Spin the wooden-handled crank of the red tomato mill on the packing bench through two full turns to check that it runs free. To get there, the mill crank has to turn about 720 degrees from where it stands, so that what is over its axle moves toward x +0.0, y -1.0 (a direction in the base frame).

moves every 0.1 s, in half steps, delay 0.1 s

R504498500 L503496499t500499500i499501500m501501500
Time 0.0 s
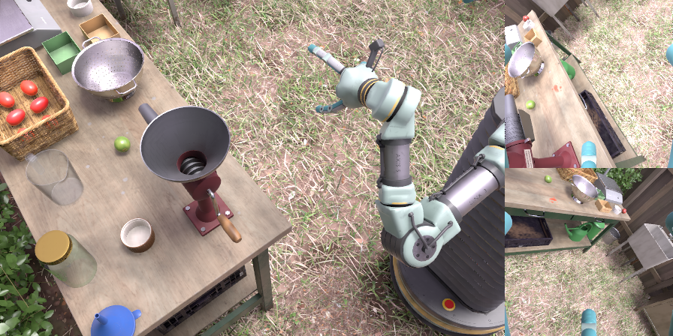C559 R615686493405529510508490599142t500418647i571541647m429541647e706689544 L533703432463550578592508538142t500582647i571459647m429459647e566725339

L500502491496500503500t500491500i492505500m508505500
L495512478489502504500t500488500i490506500m510506500
L488526461480504508500t500489500i490506500m510506500
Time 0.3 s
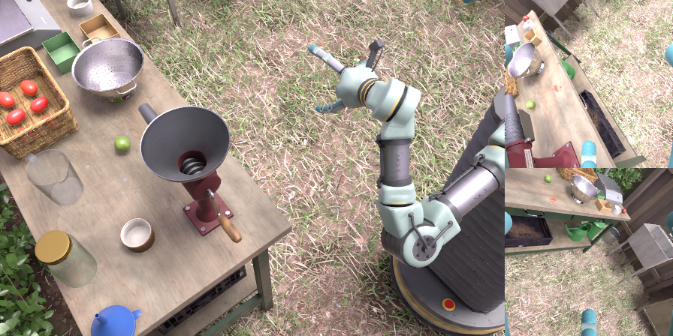C559 R615686493405529510508490599142t500418647i571541647m429541647e706689544 L533704431463550578592509538142t500580647i569460647m431460647e566725339

L480538446472506511500t500492500i490505500m509505500
L474548431464508514500t500494500i490505500m510505500
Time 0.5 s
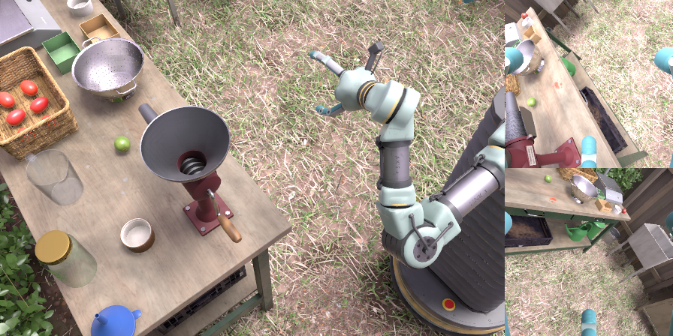C559 R615686493405529510508490599142t500418647i571541647m429541647e706689544 L532705429463553577592511537126t500571647i561465647m439465647e566726339

L470558421456510516500t500495500i490505500m510505500
L467564413454510517500t500495500i491506500m510505500
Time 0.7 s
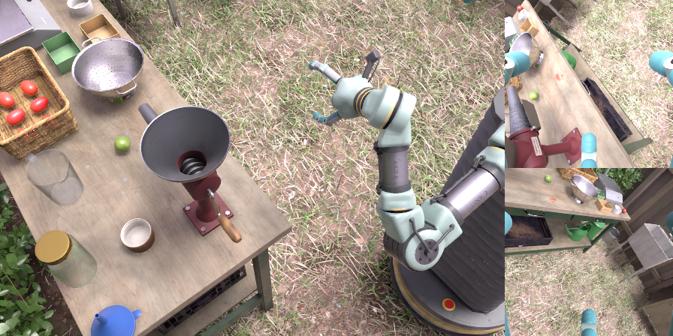C559 R615686493405529510508490599142t500418647i571541647m429541647e706689544 L530709424462558573592518534115t500567647i556468647m444468647e567728338

L465568409451512518500t500493500i490506500m510506500
L463568408451510518500t500492500i490506500m510506500
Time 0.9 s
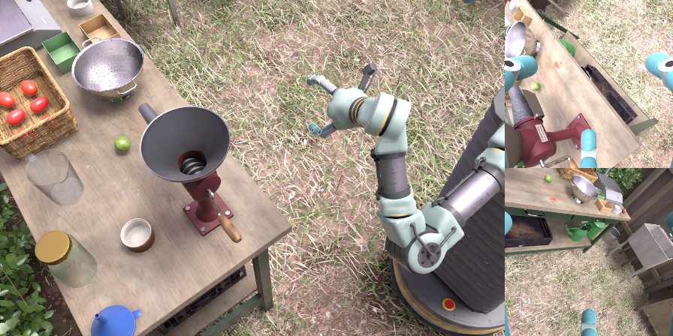C559 R615686493405529510508490599142t500418647i571541647m429541647e706689544 L527714418462564566592526529104t500564647i550471647m450471647e569729337

L462570410449510517500t500492500i490506500m510506500
L461570412448510519500t500492500i490506500m510506500
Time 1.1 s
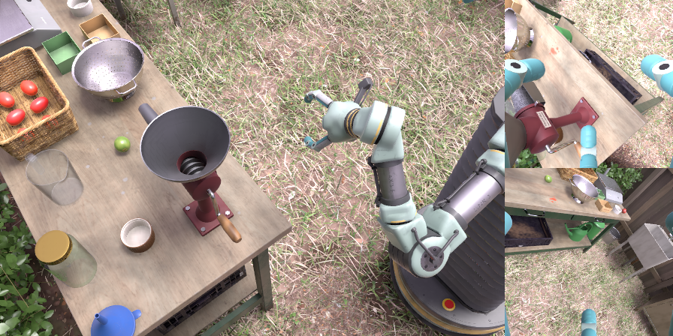C559 R615686493405529510508490599142t500418647i571541647m429541647e706689544 L524720410460570559592533522092t500559647i544474647m456474647e570731336

L461570412448510519500t500492500i495503500m509505500
L458570413450510520500t500491500i495503500m504503500
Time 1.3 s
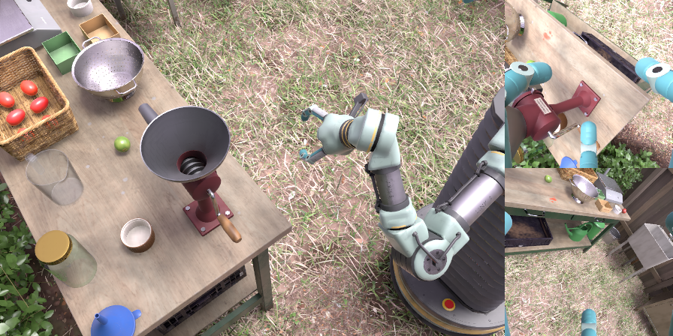C559 R615686493405529510508490599142t500418647i571541647m429541647e706689544 L520726403458576550591540515080t500554647i539478647m461477647e572733335

L458572413451510518500t500489500i496502500m503502500e518540500
L457574414451510518500t500492500i499500500e517546506
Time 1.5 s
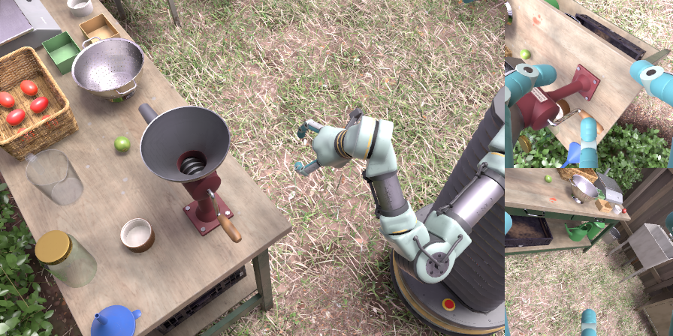C559 R615686493405529510508490599142t500418647i571541647m429541647e706689544 L516733394455580539588547504070t500547647i536480647m466480647e574737334

L457574416451510518500t500492499i488507497m512507497e516552512
L454574417451510518500t500496500i499501500m501501500e518558518
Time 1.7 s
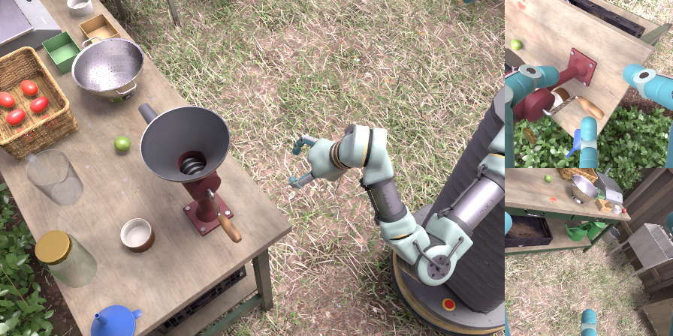C559 R615686493405529510508490599142t500418647i571541647m429541647e706689544 L513738389453582532586551497065t500542647i534480647m466480647e575739334

L452576421451510518500t500491498i490506497m509505497e518566527
L451578422449510517500t500499500i504498501m495497501e518574536
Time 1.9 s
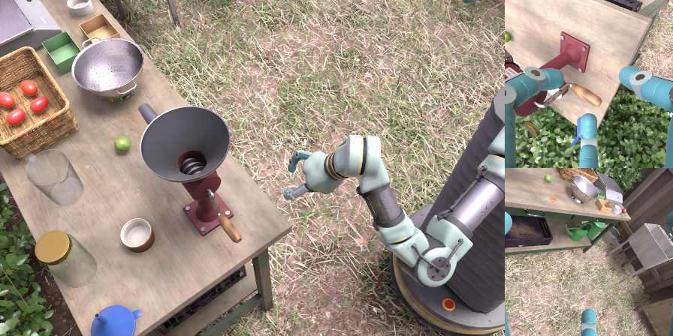C559 R615686493405529510508490599142t500418647i571541647m429541647e706689544 L509744383450583522583554488054t500539647i529483646m472484646e577743335

L449578426448510519500e518580545
L446580429448510519500e521578548
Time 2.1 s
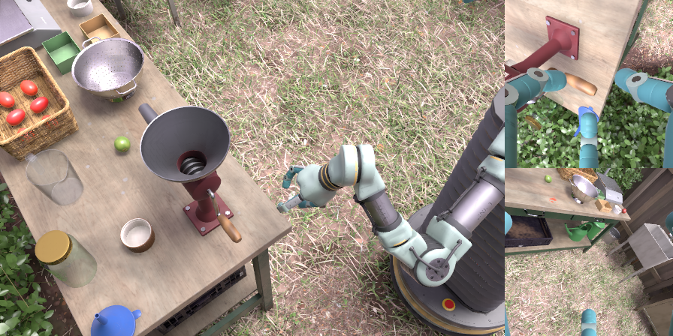C559 R615686493405529510508490599142t500418647i571541647m429541647e706689544 L505750376446583513581555479049t500535646i527484645m473484645e578748337

L441580433450512520500
L439578443451510518500
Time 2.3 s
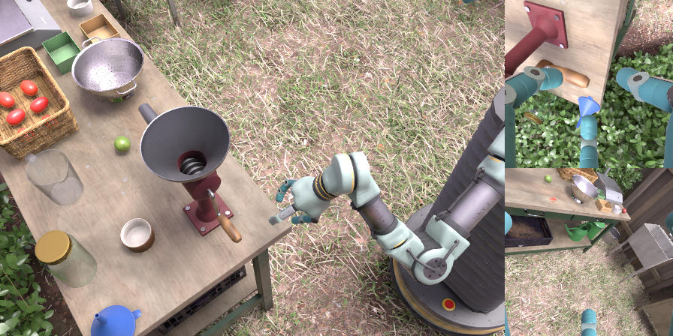C559 R615686493405529510508490599142t500418647i571541647m429541647e706689544 L501756370442582503577556469058t500538646i532482647m468482646e580755341

L438574454455510518500
R504498497 L442564469461508516500
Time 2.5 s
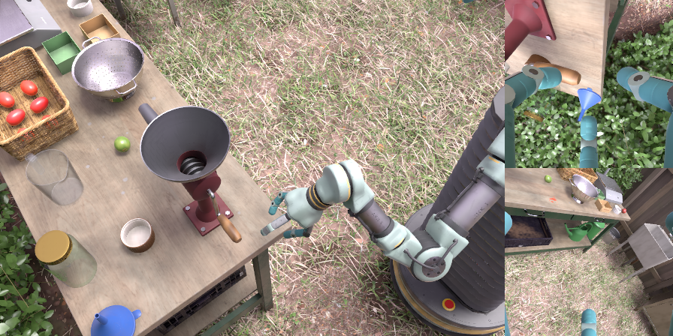C559 R615686493405529510508490599142t500418647i571541647m429541647e706689544 L496763365439579495574554459059t500538646i532482647m467481647e582760344

L449552482466508515500
L464536491477506511500
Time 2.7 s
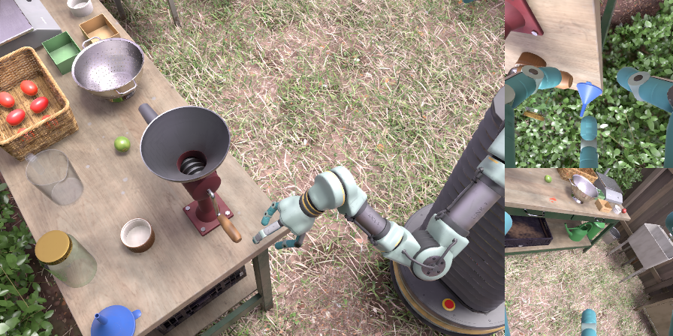C559 R615686493405529510508490599142t500418647i571541647m429541647e706689544 L491769362435575487570552452059t500538646i532482647m467481647e583762345

L479518497486504506500
hold
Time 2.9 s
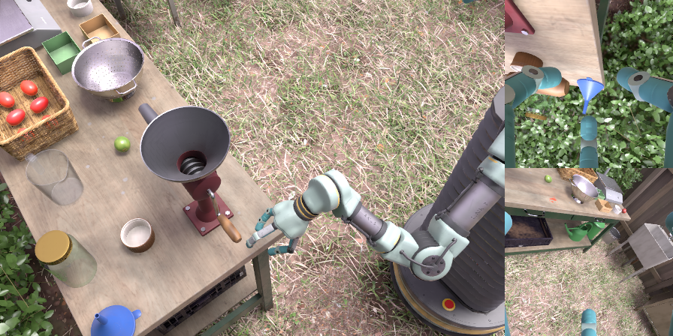C559 R615686493405529510508490599142t500418647i571541647m429541647e706689544 L486773361433572482567550445059t500538646i532482647m467481647e583762344

hold
hold
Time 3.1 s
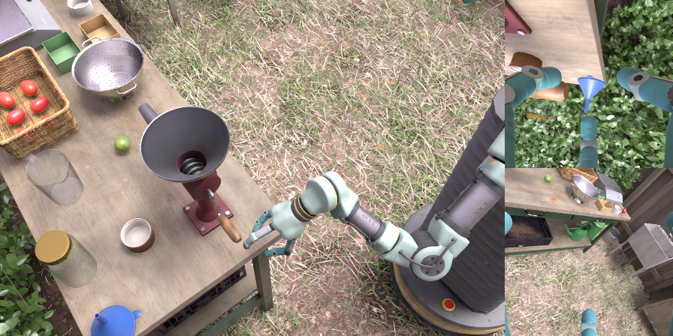C559 R615686493405529510508490599142t500418647i571541647m429541647e706689544 L486773361432571481567549445059t500538646i532482647m467481647e583762344

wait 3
L504494500
L505492498
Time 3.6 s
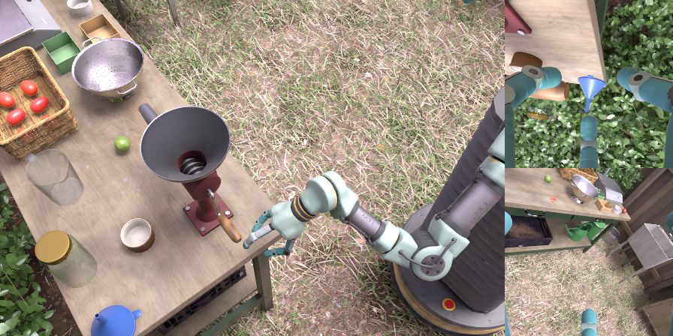C559 R615686493405529510508490599142t500418647i571541647m429541647e706689544 L486773361432571481567549444059t500538646i532482647m467481647e583762344

hold
hold
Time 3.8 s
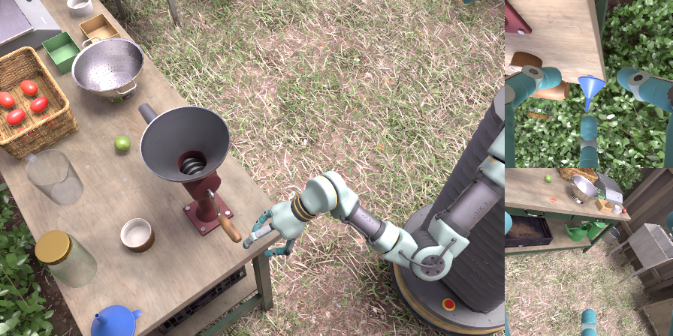C559 R615686493405529510508490599142t500418647i571541647m429541647e706689544 L486773360432571481567549444059t500538646i532482647m467481647e583762344

L504496500
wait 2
L494506495t500495500i496502500m504503500
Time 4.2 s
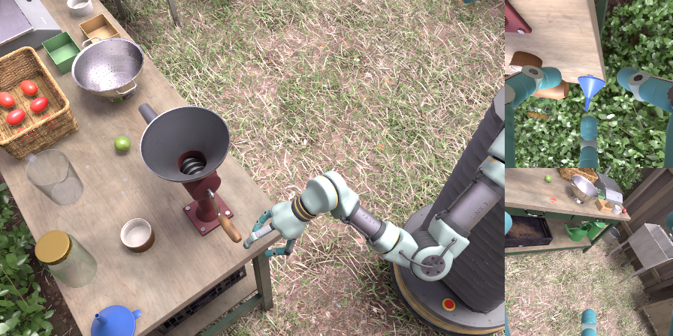C559 R615686493405529510508490599142t500418647i571541647m429541647e706689544 L486773360432571481567549444059t500538646i532482647m467481647e583762344

L481516488
L469528482i496502500m504502500
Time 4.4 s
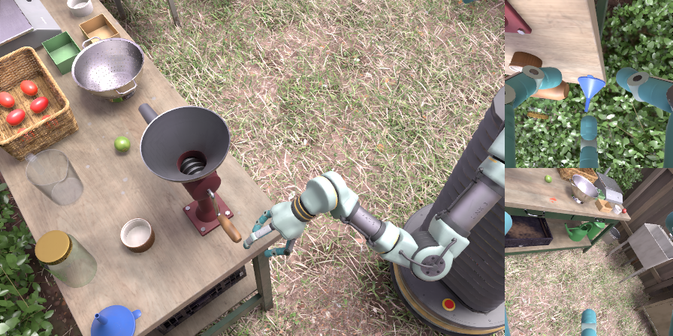C559 R615686493405529510508490599142t500418647i571541647m429541647e706689544 L485774360432571481567550444056t500536646i531482647m469482647e583762344

L463534480t500495500i496502500m504502500
L459538480t500495500i496502500m504502500
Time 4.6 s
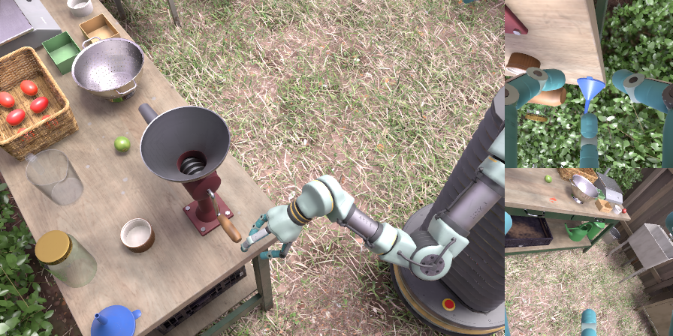C559 R615686493405529510508490599142t500418647i571541647m429541647e706689544 L483776359432571481567549444050t500533646i529483647m471484647e583761344

L455538482i496503500m504502500
L451536491t500495500i496503500m504502500
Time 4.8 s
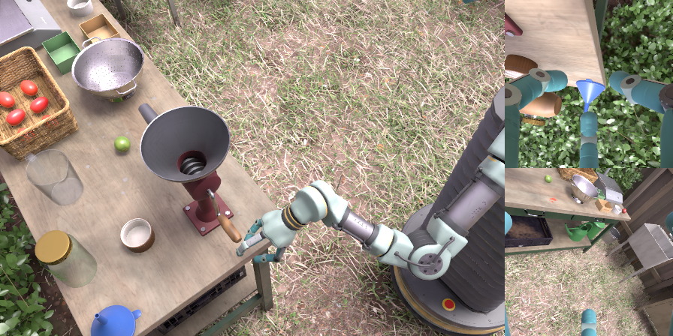C559 R615686493405529510508490599142t500418647i571541647m429541647e706689544 L479779357432571481567549444045t500529646i526485647m473485647e582761345

L451532500t500496500i496503500m504502500
L453524515t500496500i496502500m504502500
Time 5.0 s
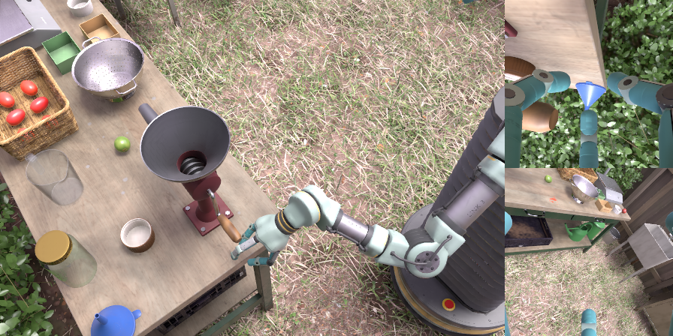C559 R615686493405529510508490599142t500418647i571541647m429541647e706689544 L475783357432571481567549444040t500527646i524486647m476486647e580760345

L456516525t500495500i495502500m504502500
L464506533i495502500m504503500
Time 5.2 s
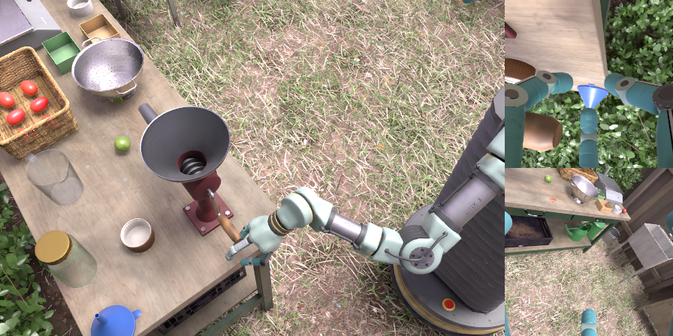C559 R615686493405529510508490599142t500418647i571541647m429541647e706689544 L471785358432571481567549444035t500525646i522488647m478487647e578758347

L469502536t500496500i496502500m504503500
L474498534t500495500i496503500m504503500
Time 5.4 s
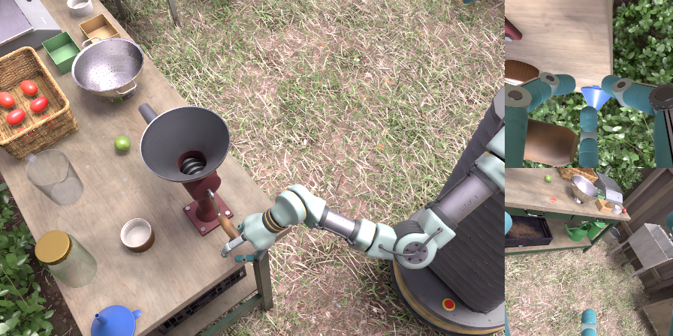C559 R615686493405529510508490599142t500418647i571541647m429541647e706689544 L468786360432571481567549444029t500522646i519489647m480489647e575757350

L481496529i496503500m505502500
L486496524t500495500i496503500m505502500
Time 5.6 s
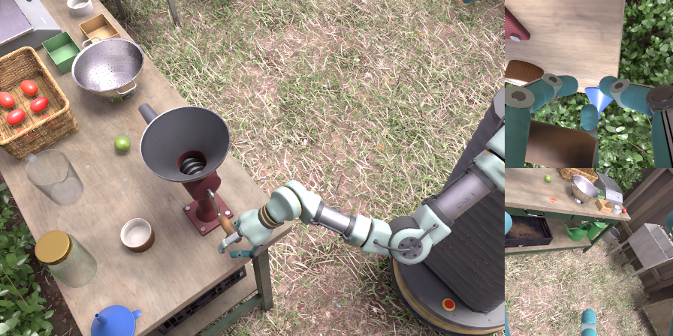C559 R615686493405529510508490599142t500418647i571541647m429541647e706689544 L466786363432571481567549444024t500519646i517490647m482490647e573756352

L491496518t500495500i495503500m505502500
Li495502500m505503500
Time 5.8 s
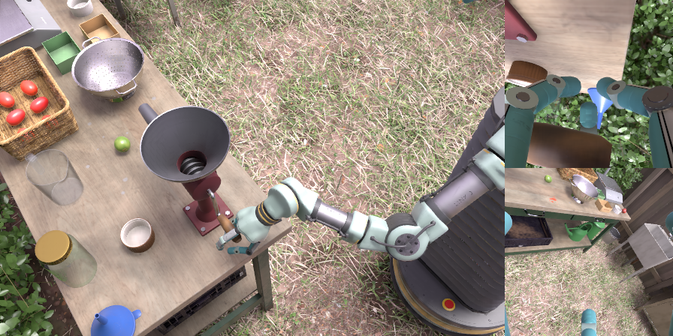C559 R615686493405529510508490599142t500418647i571541647m429541647e706689544 L464786365432571481567549444017t500516646i514492647m486491647e571756354

Lt500495500i495502500m504503500
L502496501t500495500i495503500m505503500
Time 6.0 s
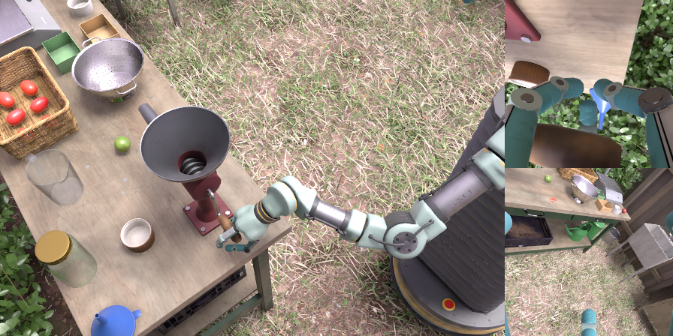C559 R615686493405529510508490599142t500418647i571541647m429541647e706689544 L464786366432571481567549444012t500514646i512493647m488493647e570756355

Li495503500m505503500
Lt500495500i495503500m505503500
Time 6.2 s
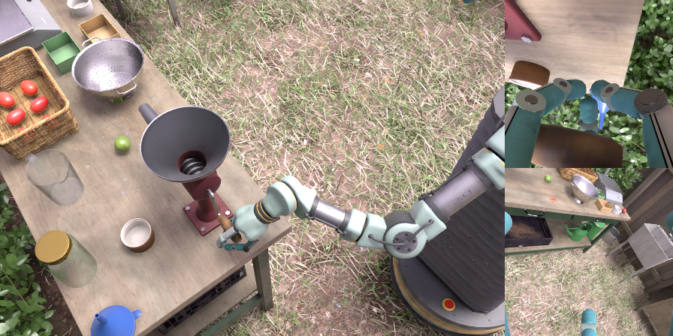C559 R615686493405529510508490599142t500418647i571541647m429541647e706689544 L464786366432571481567549444006t500510646i509494647m490494647e570756355

Lt500495500i495503499m505503499
L499496497t500495500m504503499
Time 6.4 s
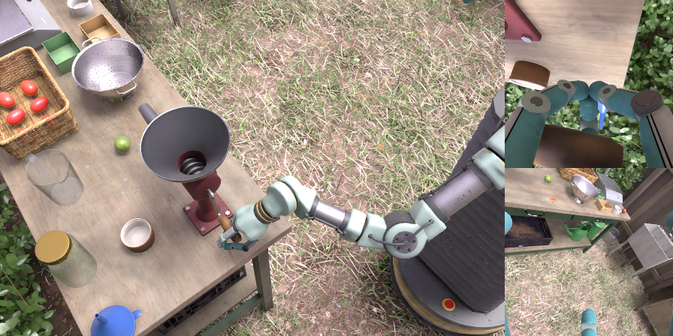C559 R615686493405529510508490599142t500418647i571541647m429541647e706689544 L464786366432571481567549444001t500508647i507496647m492496647e570756355

L472504480t500497498i495503497m505503497
L443504458t500496497i493504496m507504496
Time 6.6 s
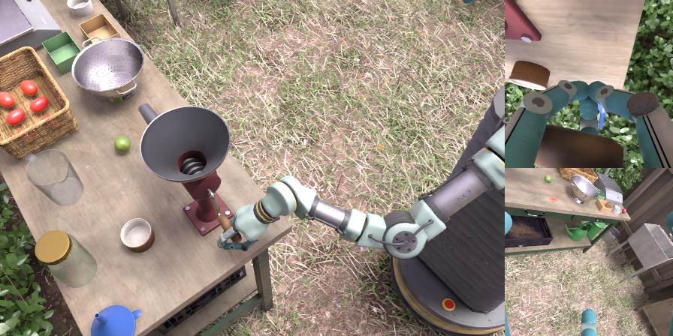C559 R615686493405529510508490599142t500418647i571541647m429541647e706689544 L463786366432571481567549444000t500507648i507496648m493496648e570755355

L420478441t500496497
L414438435i493504497
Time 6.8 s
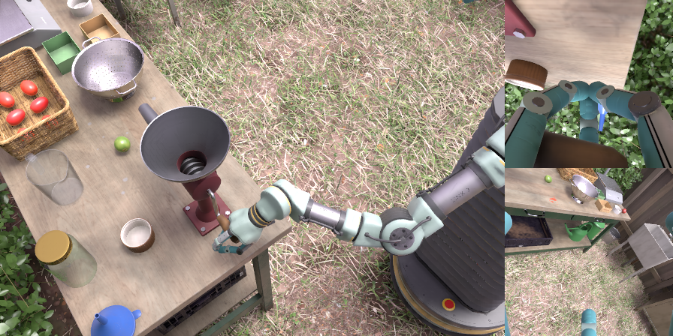C559 R615686493405529510508490599142t500418647i571541647m429541647e706689544 L459787363432571481567549444000t500508647i507497647m494496647e568753356

L425384440
L445340453
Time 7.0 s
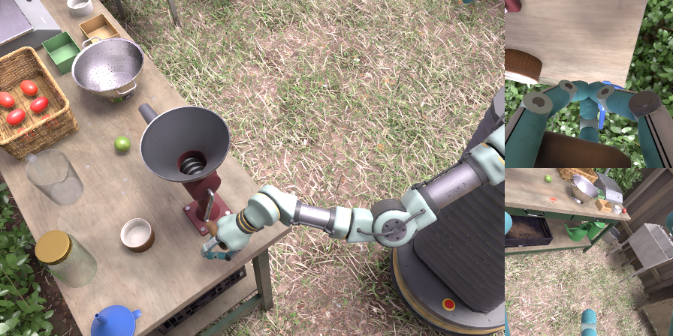C559 R615686493405529510508490599142t500418647i571541647m429541647e706689544 L451783358432571481567549444000t500508647i507497647m494496647e563747359

L477314473t500495498
L507304495
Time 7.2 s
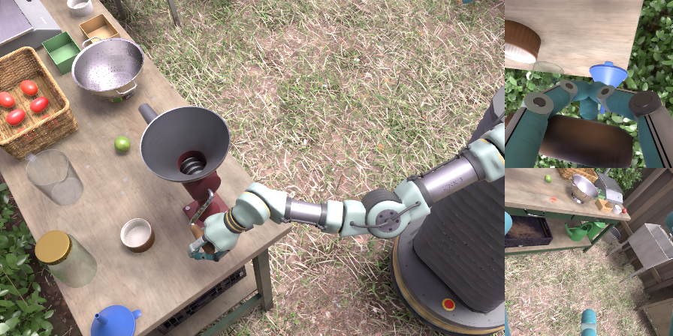C559 R614686493405529510508490599142t500418647i571541647m429541647e706689544 L446771354432571481567549444000t500508647i507497648m494496647e558739361

L542310519
L569328541
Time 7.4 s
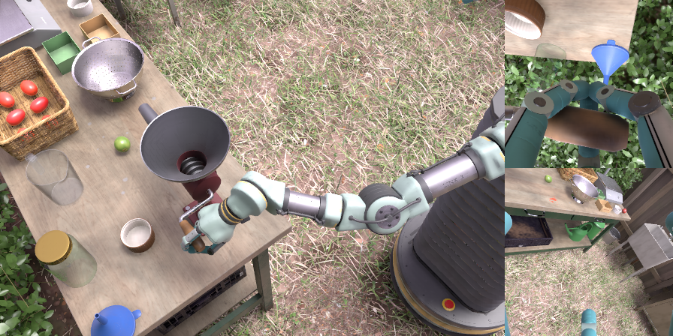C559 R615686493405529510508490599142t500418647i571541647m429541647e706689544 L446757354432571481567549444000t500508647i507497648m494496647e556732361

L596364563t500491495i487506492m512507493
L614404576t500481489i475513481m525514482
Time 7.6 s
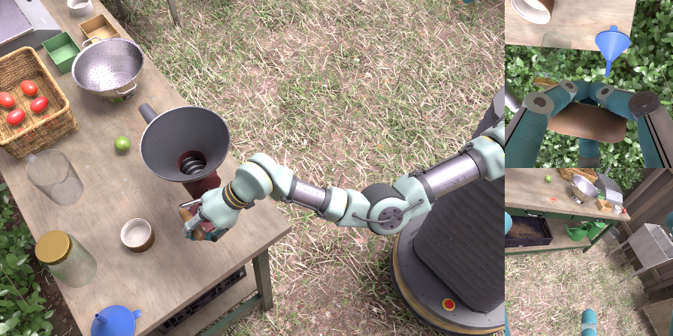C559 R615686492405529510508490599142t500418647i571541647m429541647e706689544 L451743357432571481567550444000t500508647i507497648m493496647e556729359

L626458584t500478487i472515478m529516478
L629508586t500477485i471517475m530517475
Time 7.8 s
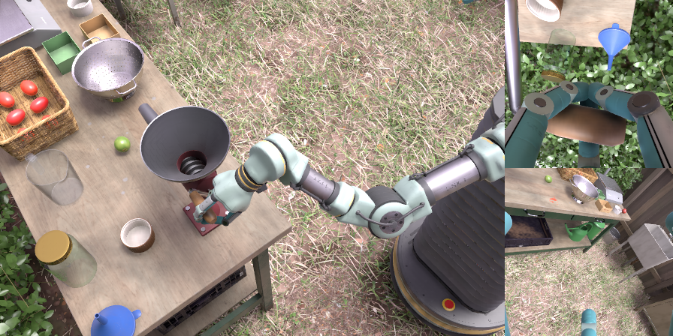C559 R615686492405529510508490599142t500418647i571541647m429541647e706689544 L459736363432570481566550444000t500506646i505497647m494496647e556731358

L619564579t500476483i468519471m531519472
L605610567t500474481i466520467m534520468
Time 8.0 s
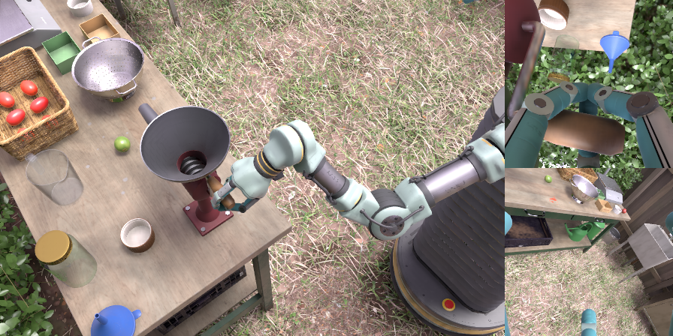C559 R615686493405529510508490599142t500418647i571541647m429541647e706689544 L469736370431570481566550444000t500505646i505497647m494496647e558738360

L576652549
L550676529
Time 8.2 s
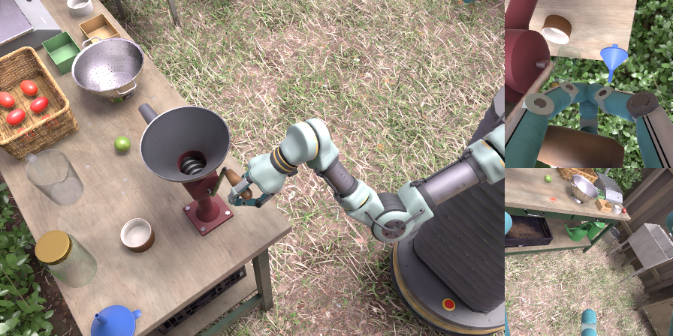C559 R615686493405529510508490599142t500418647i571541647m429541647e706689544 L476745376431570482566550444000t500505646i505497647m495497646e562748363

L515690505
L484690483i467519468m533520469
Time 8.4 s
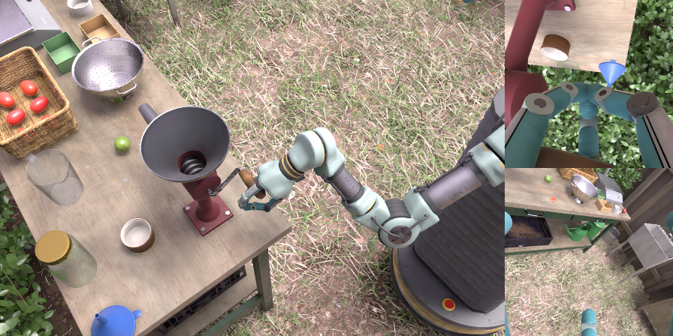C559 R615686493405529510508490599142t500418647i571541647m429541647e706689544 L480758378432571481567550444000t500505646i505497647m495497646e568757363

L451672460t500480485i472516475m527517476
L423646440t500486490i479512484m520512484
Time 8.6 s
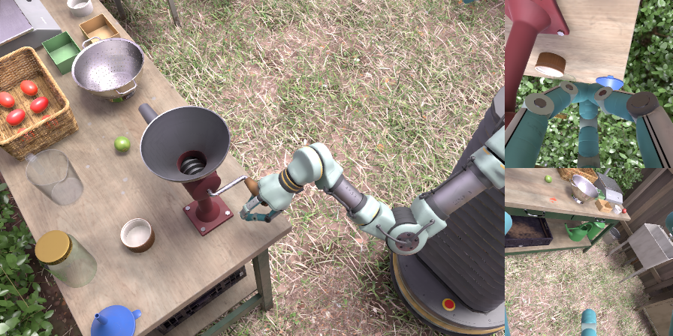C559 R615686493405529510508490599142t500418647i571541647m429541647e705689544 L479773377432571481567550445000t500505646i505497647m495497646e573763360

L398604423t500493495i487507491m512508491
L384558414t500499498i495501497m504503497
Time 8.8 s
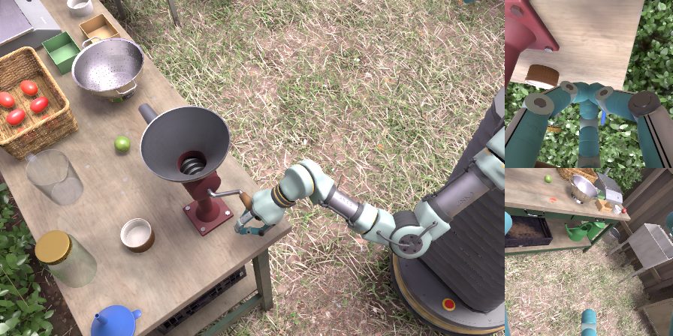C559 R615686493405529510508490599142t500418647i571541647m429541647e705689544 L472784373432571481567549445000t500506646i505497647m494497646e575764358

L382500413t500499499i496500498m503502498
L388448416
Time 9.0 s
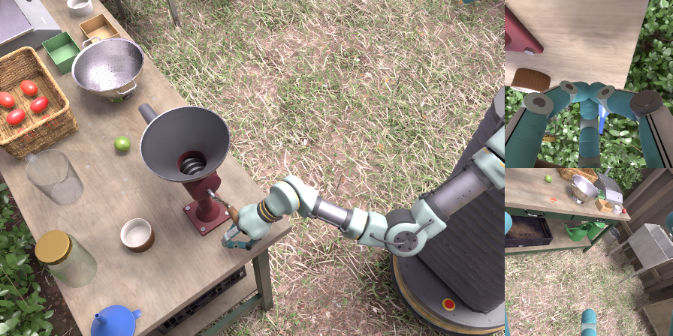C559 R615686492405529510508490599142t500418647i571541647m429541647e705689544 L463790366432571481567549444000t500508646i506497647m493497647e572759358

L404396424
L425350436
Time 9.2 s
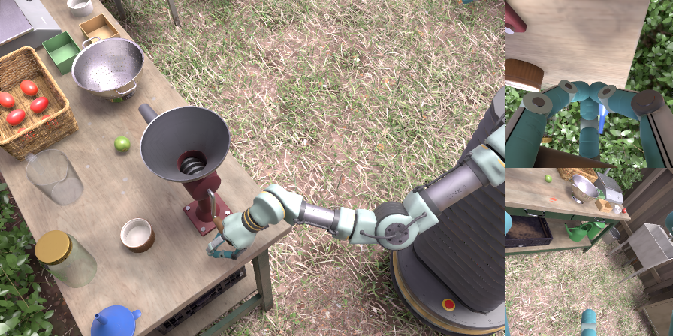C559 R614686493405529510508490599142t500418647i571541647m429541647e705689544 L454787360432571481567549444000t500508646i506497647m493497647e566752359

L457320456
L486306478
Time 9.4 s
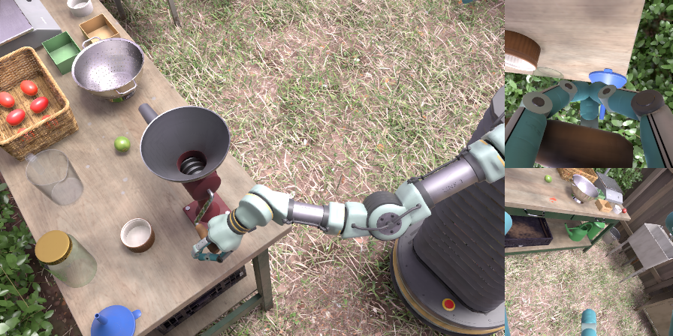C559 R614686493405529510508490599142t500418647i571541647m429541647e706689544 L447776355432570481567549444000t500508646i507497647m493497647e559743361

L522306506
L550316529
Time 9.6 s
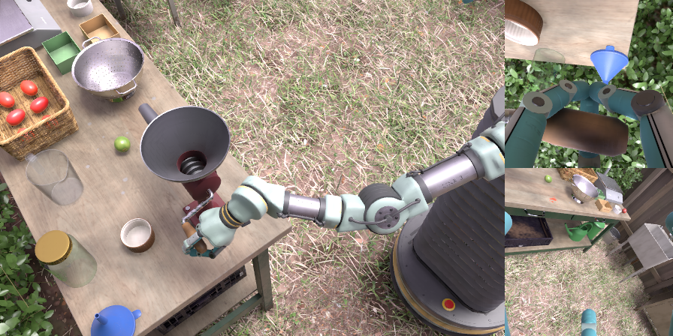C559 R615686493405529510508490599142t500418647i571541647m429541647e706689544 L446761353432571481567549444000t500508646i507497647m493497647e556734362

L582342551
L603374567t500492496i489504494m510506494
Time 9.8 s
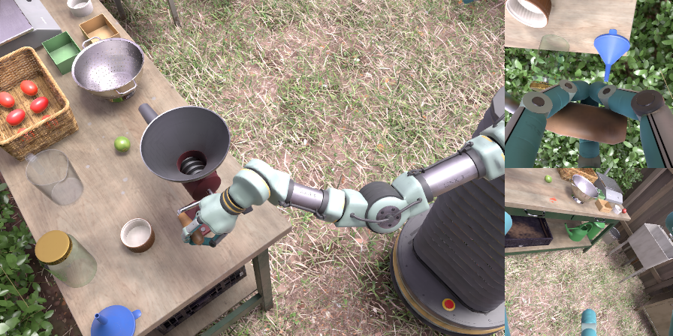C559 R615686492405529510508490599142t500418647i571541647m429541647e706689544 L449747356432571481567549444000t500508646i507497647m493497647e555731361

L621426580t500482489i476512482m524514481
L629476586t500475484i469517472m534519470
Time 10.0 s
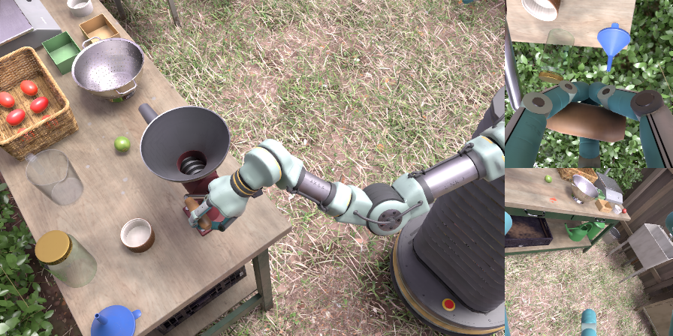C559 R615686492405529510508490599142t500418647i571541647m429541647e706689544 L456737361432571481567550444000t500507645i505496647m492496647e556731360

L627532582t500474482i467519468m534519468
L615580575m534519469
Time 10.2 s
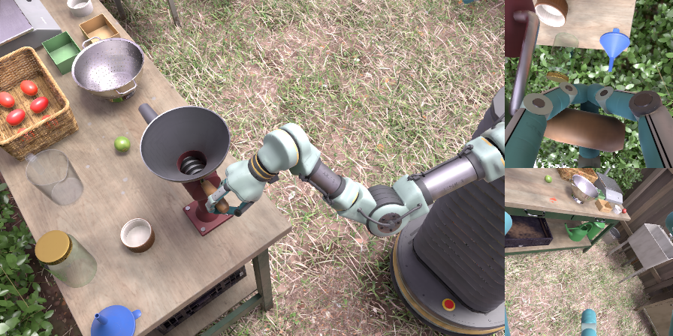C559 R615686492405529510508490599142t500418647i571541647m429541647e706689544 L466735368431570482566550444000t500505645i504496646m494497646e557737362

L592628559i468520469
L568662543
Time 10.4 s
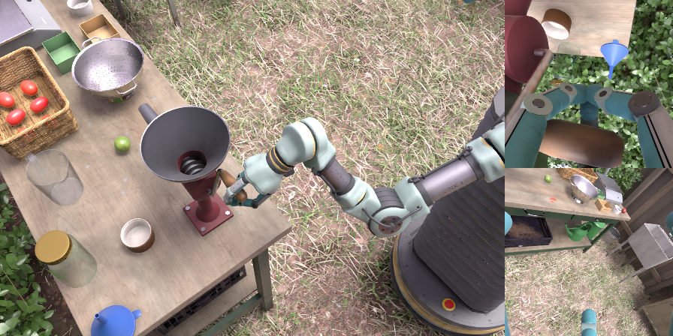C559 R615686493405529510508490599142t500418647i571541647m429541647e706689544 L474741374431570482566550444000t500505644i504496646m494497646e560747365

L535684519t500475483i468521469m534519469
L504692497
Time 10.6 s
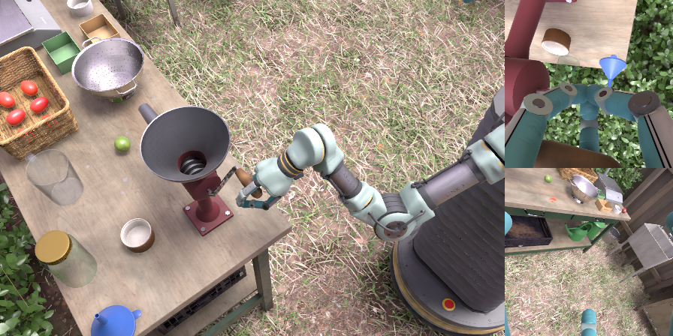C559 R615686493405529510508490599142t500418647i571541647m429541647e706689544 L479754378431570481566550444000t500505644i504496646m494497646e566757367

L469682472t500478485i470519473m531517473
L441662453t500484489i476515481m525513481
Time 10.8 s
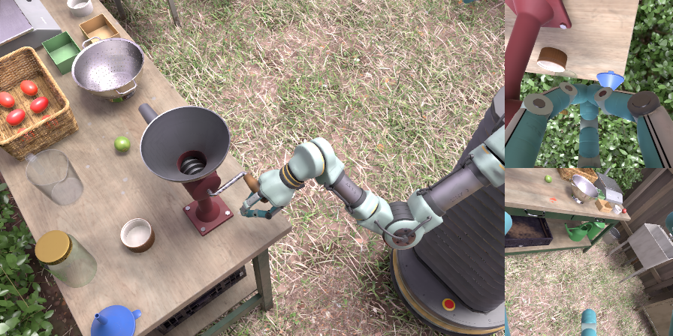C559 R615686493405529510508490599142t500418647i571541647m429541647e705689544 L479769378432571481567550445000t500505645i504496646m494497646e572764364

L416626436t500490493i484510488m517509488
L400586426t500497498i492505495m509504495
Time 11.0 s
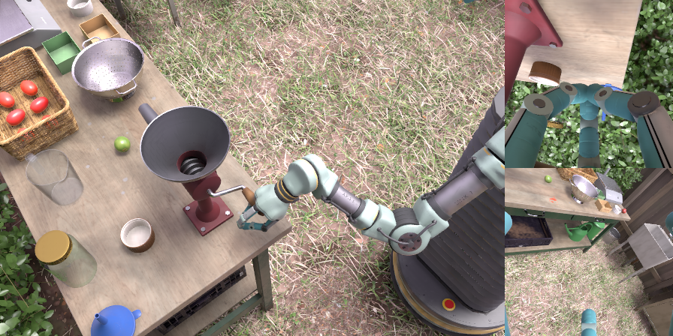C559 R615686493405529510508490599142t500418647i571541647m429541647e705689544 L475781374432571481567549445000t500505645i504496646m494497646e575766361

L407542427t500500499i497502498m504501498
L422508437t500500499i497501498
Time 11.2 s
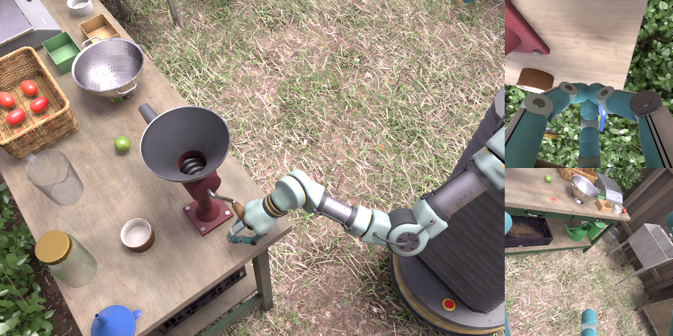C559 R615686493405529510508490599142t500418647i571541647m429541647e705689544 L467788369432571481567549444000t500507645i505496647m493497647e574763360

L450492457
hold
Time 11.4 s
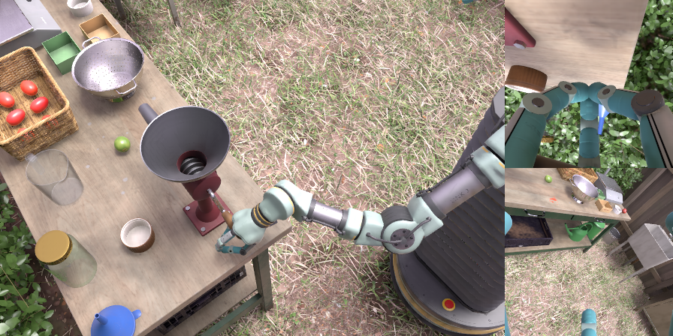C559 R614686492405529510508490599142t500418647i571541647m429541647e705689544 L461790364432571481567549444000t500508645i506496647m493496647e570758359

hold
L500490496
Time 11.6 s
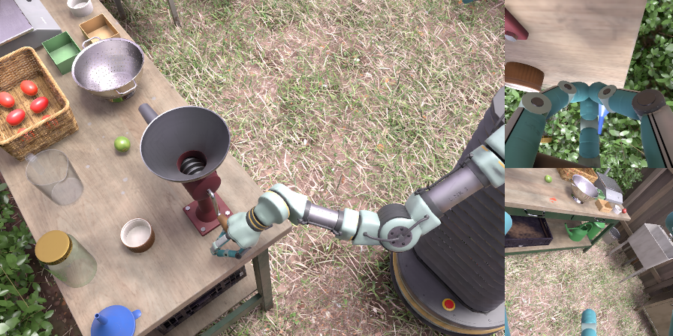C559 R615686493405529510508490599142t500418647i571541647m429541647e706689544 L458789362432570481567549444000t500508645i506496647m493496647e568755360

Lt500498499
Li495501498
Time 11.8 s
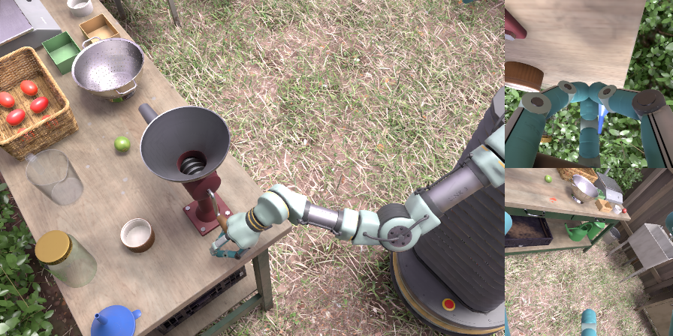C559 R615686493405529510508490599142t500418647i571541647m429541647e706689544 L458789362432570481567549444000t500508645i506496647m493496647e568755360

Lm504501498
L510490494t500506501i503497500m497497500
L519488489t500521502i518488501m483489501
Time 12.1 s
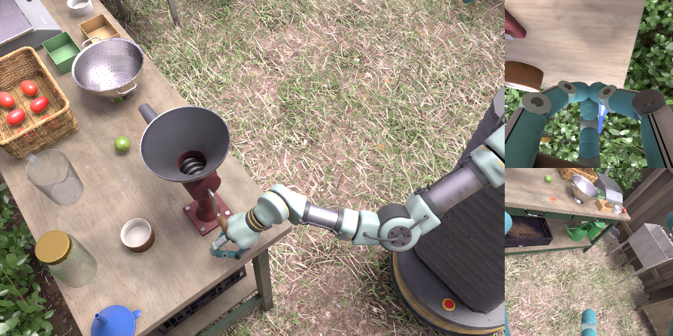C559 R615686493405529510508490599142t500418647i571541647m429541647e706689544 L458789362432570480567549444000t500508645i506496647m493496647e568755359

L531488477t500526501i527483501m474484501
L544488466t500525500i526484500m476486500
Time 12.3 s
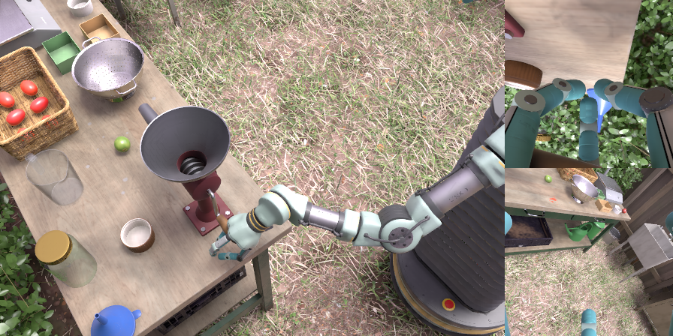C559 R615686493405529510508490599142t500418647i571541647m429541647e706689544 L459789361431570480566549444020t500520647i514491647m486491647e568756359

L559490449i519489498
L569488436i507497499
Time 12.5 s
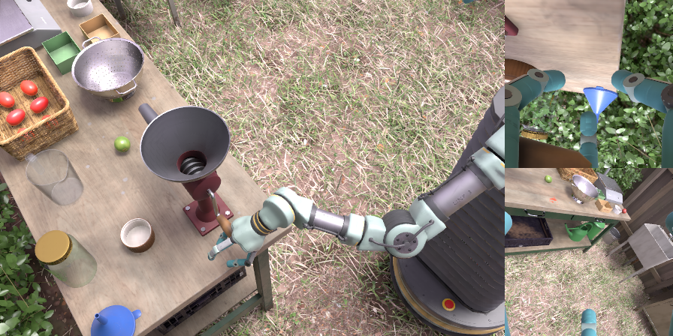C559 R615686493405529510508490599142t500418647i571541647m429541647e706689544 L462788358432570481567550444055t500535646i531481648m470482647e570757356

L577486426t500502500i501500500m498499500
L581484422i498502500
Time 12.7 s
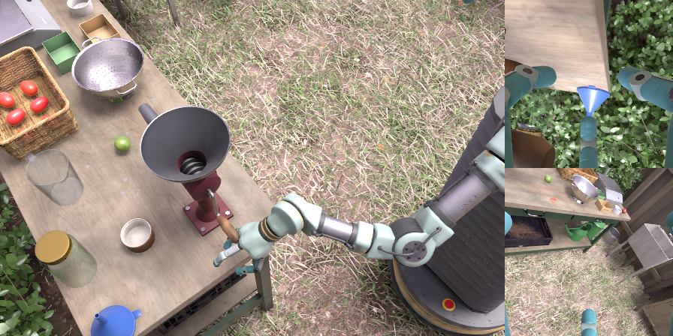C559 R615686493405529510508490599142t500418647i571541647m429541647e706689544 L468788353432571481567550444064t500539646i536478647m466480647e575758352

L582480420
L582478420t500499500
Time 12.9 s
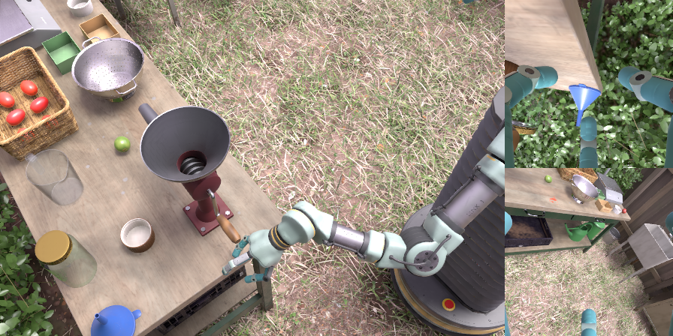C559 R615686493405529510508490599142t500418647i571541647m429541647e706689544 L474787348432571482567550444063t500539646i534479647m466480647e580761347

L578476427i499501500
L576474437i499501500m501501499
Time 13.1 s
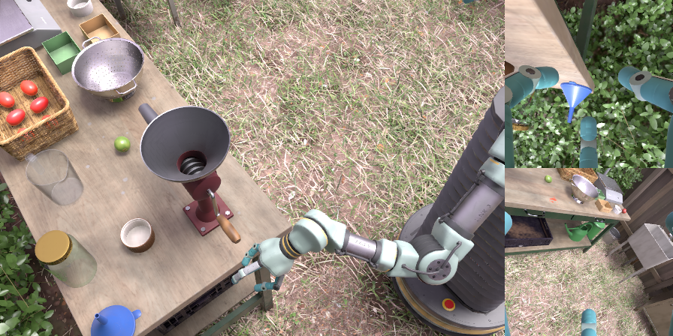C559 R615686493405529510508490599142t500418647i571541647m429541647e706689544 L481785340432571482567550444062t500539646i534480647m466480647e588763340

L566474452
L553472464m501501500
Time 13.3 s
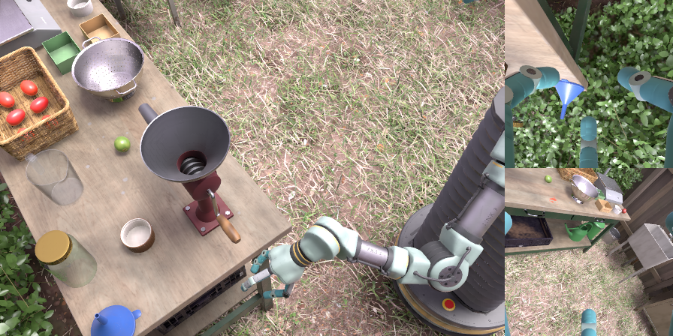C559 R615686493405529510508490599142t500418647i571541647m429541647e706689544 L485783337432571481567550444061t500538646i533480647m467481647e591763339

L535480479
hold
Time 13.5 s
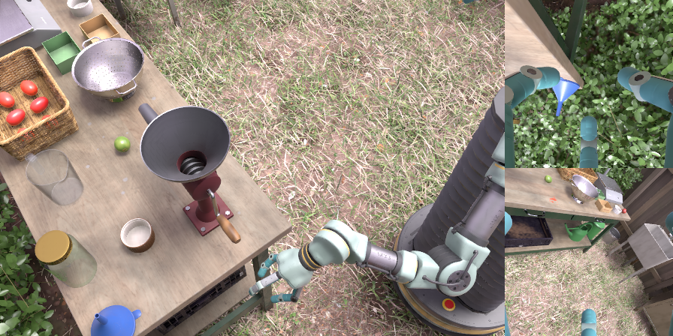C559 R615686493405529510508490599142t500418647i571541647m429541647e706689544 L489782334432571481567550444061t500538646i533480647m467481646e595764336

hold
hold
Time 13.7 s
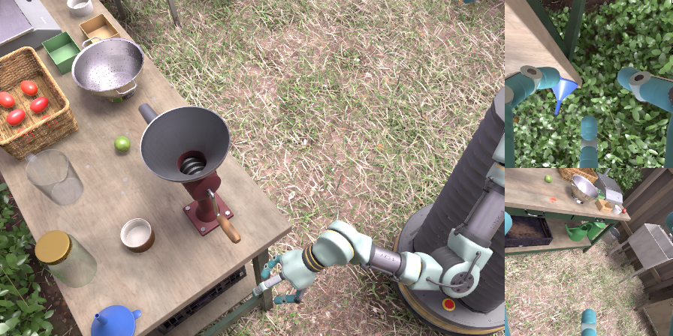C559 R615686493405529510508490599142t500418647i571541647m429541647e706689544 L491781333432571481567550444061t500538646i533480647m467481647e596764335

hold
hold
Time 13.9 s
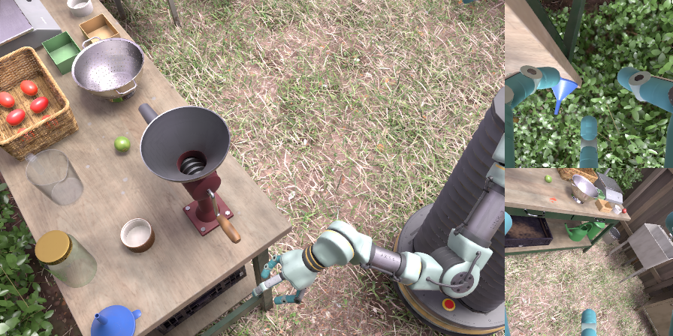C559 R615686493405529510508490599142t500418647i571541647m429541647e706689544 L491781333432571481567550444061t500538646i533480647m467481647e596764335

hold
hold
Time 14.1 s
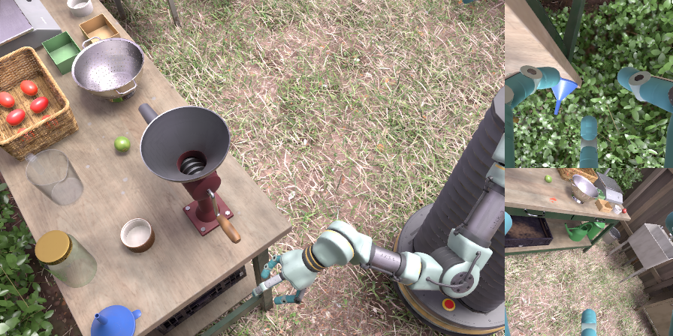C559 R615686493405529510508490599142t500418647i571541647m429541647e706689544 L491781333432571481567550444061t500538646i533480647m467481647e596764335

hold
hold
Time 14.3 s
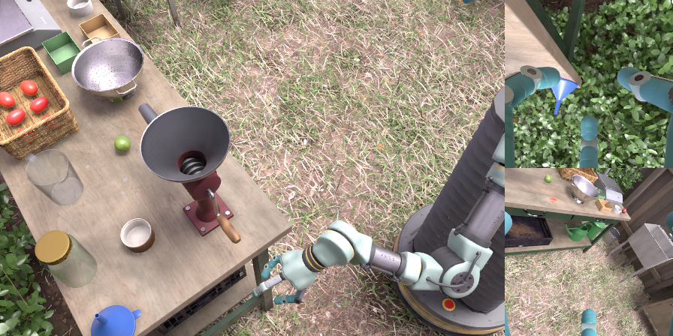C559 R615686493405529510508490599142t500418647i571541647m429541647e706689544 L491781333432571481567550444061t500538646i533480647m467481647e596764335

hold
hold
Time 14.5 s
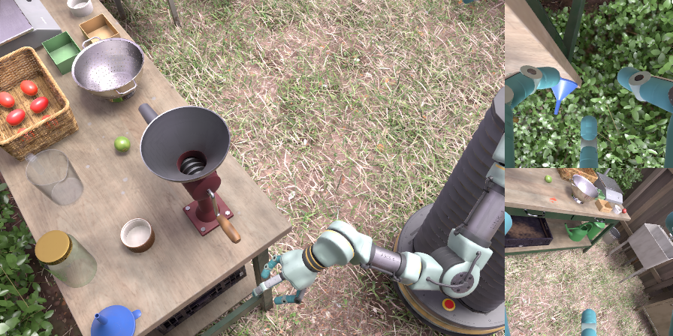C559 R615686493405529510508490599142t500418647i571541647m429541647e706689544 L491781333432571481567550444061t500538646i533480647m467481647e596764335

done
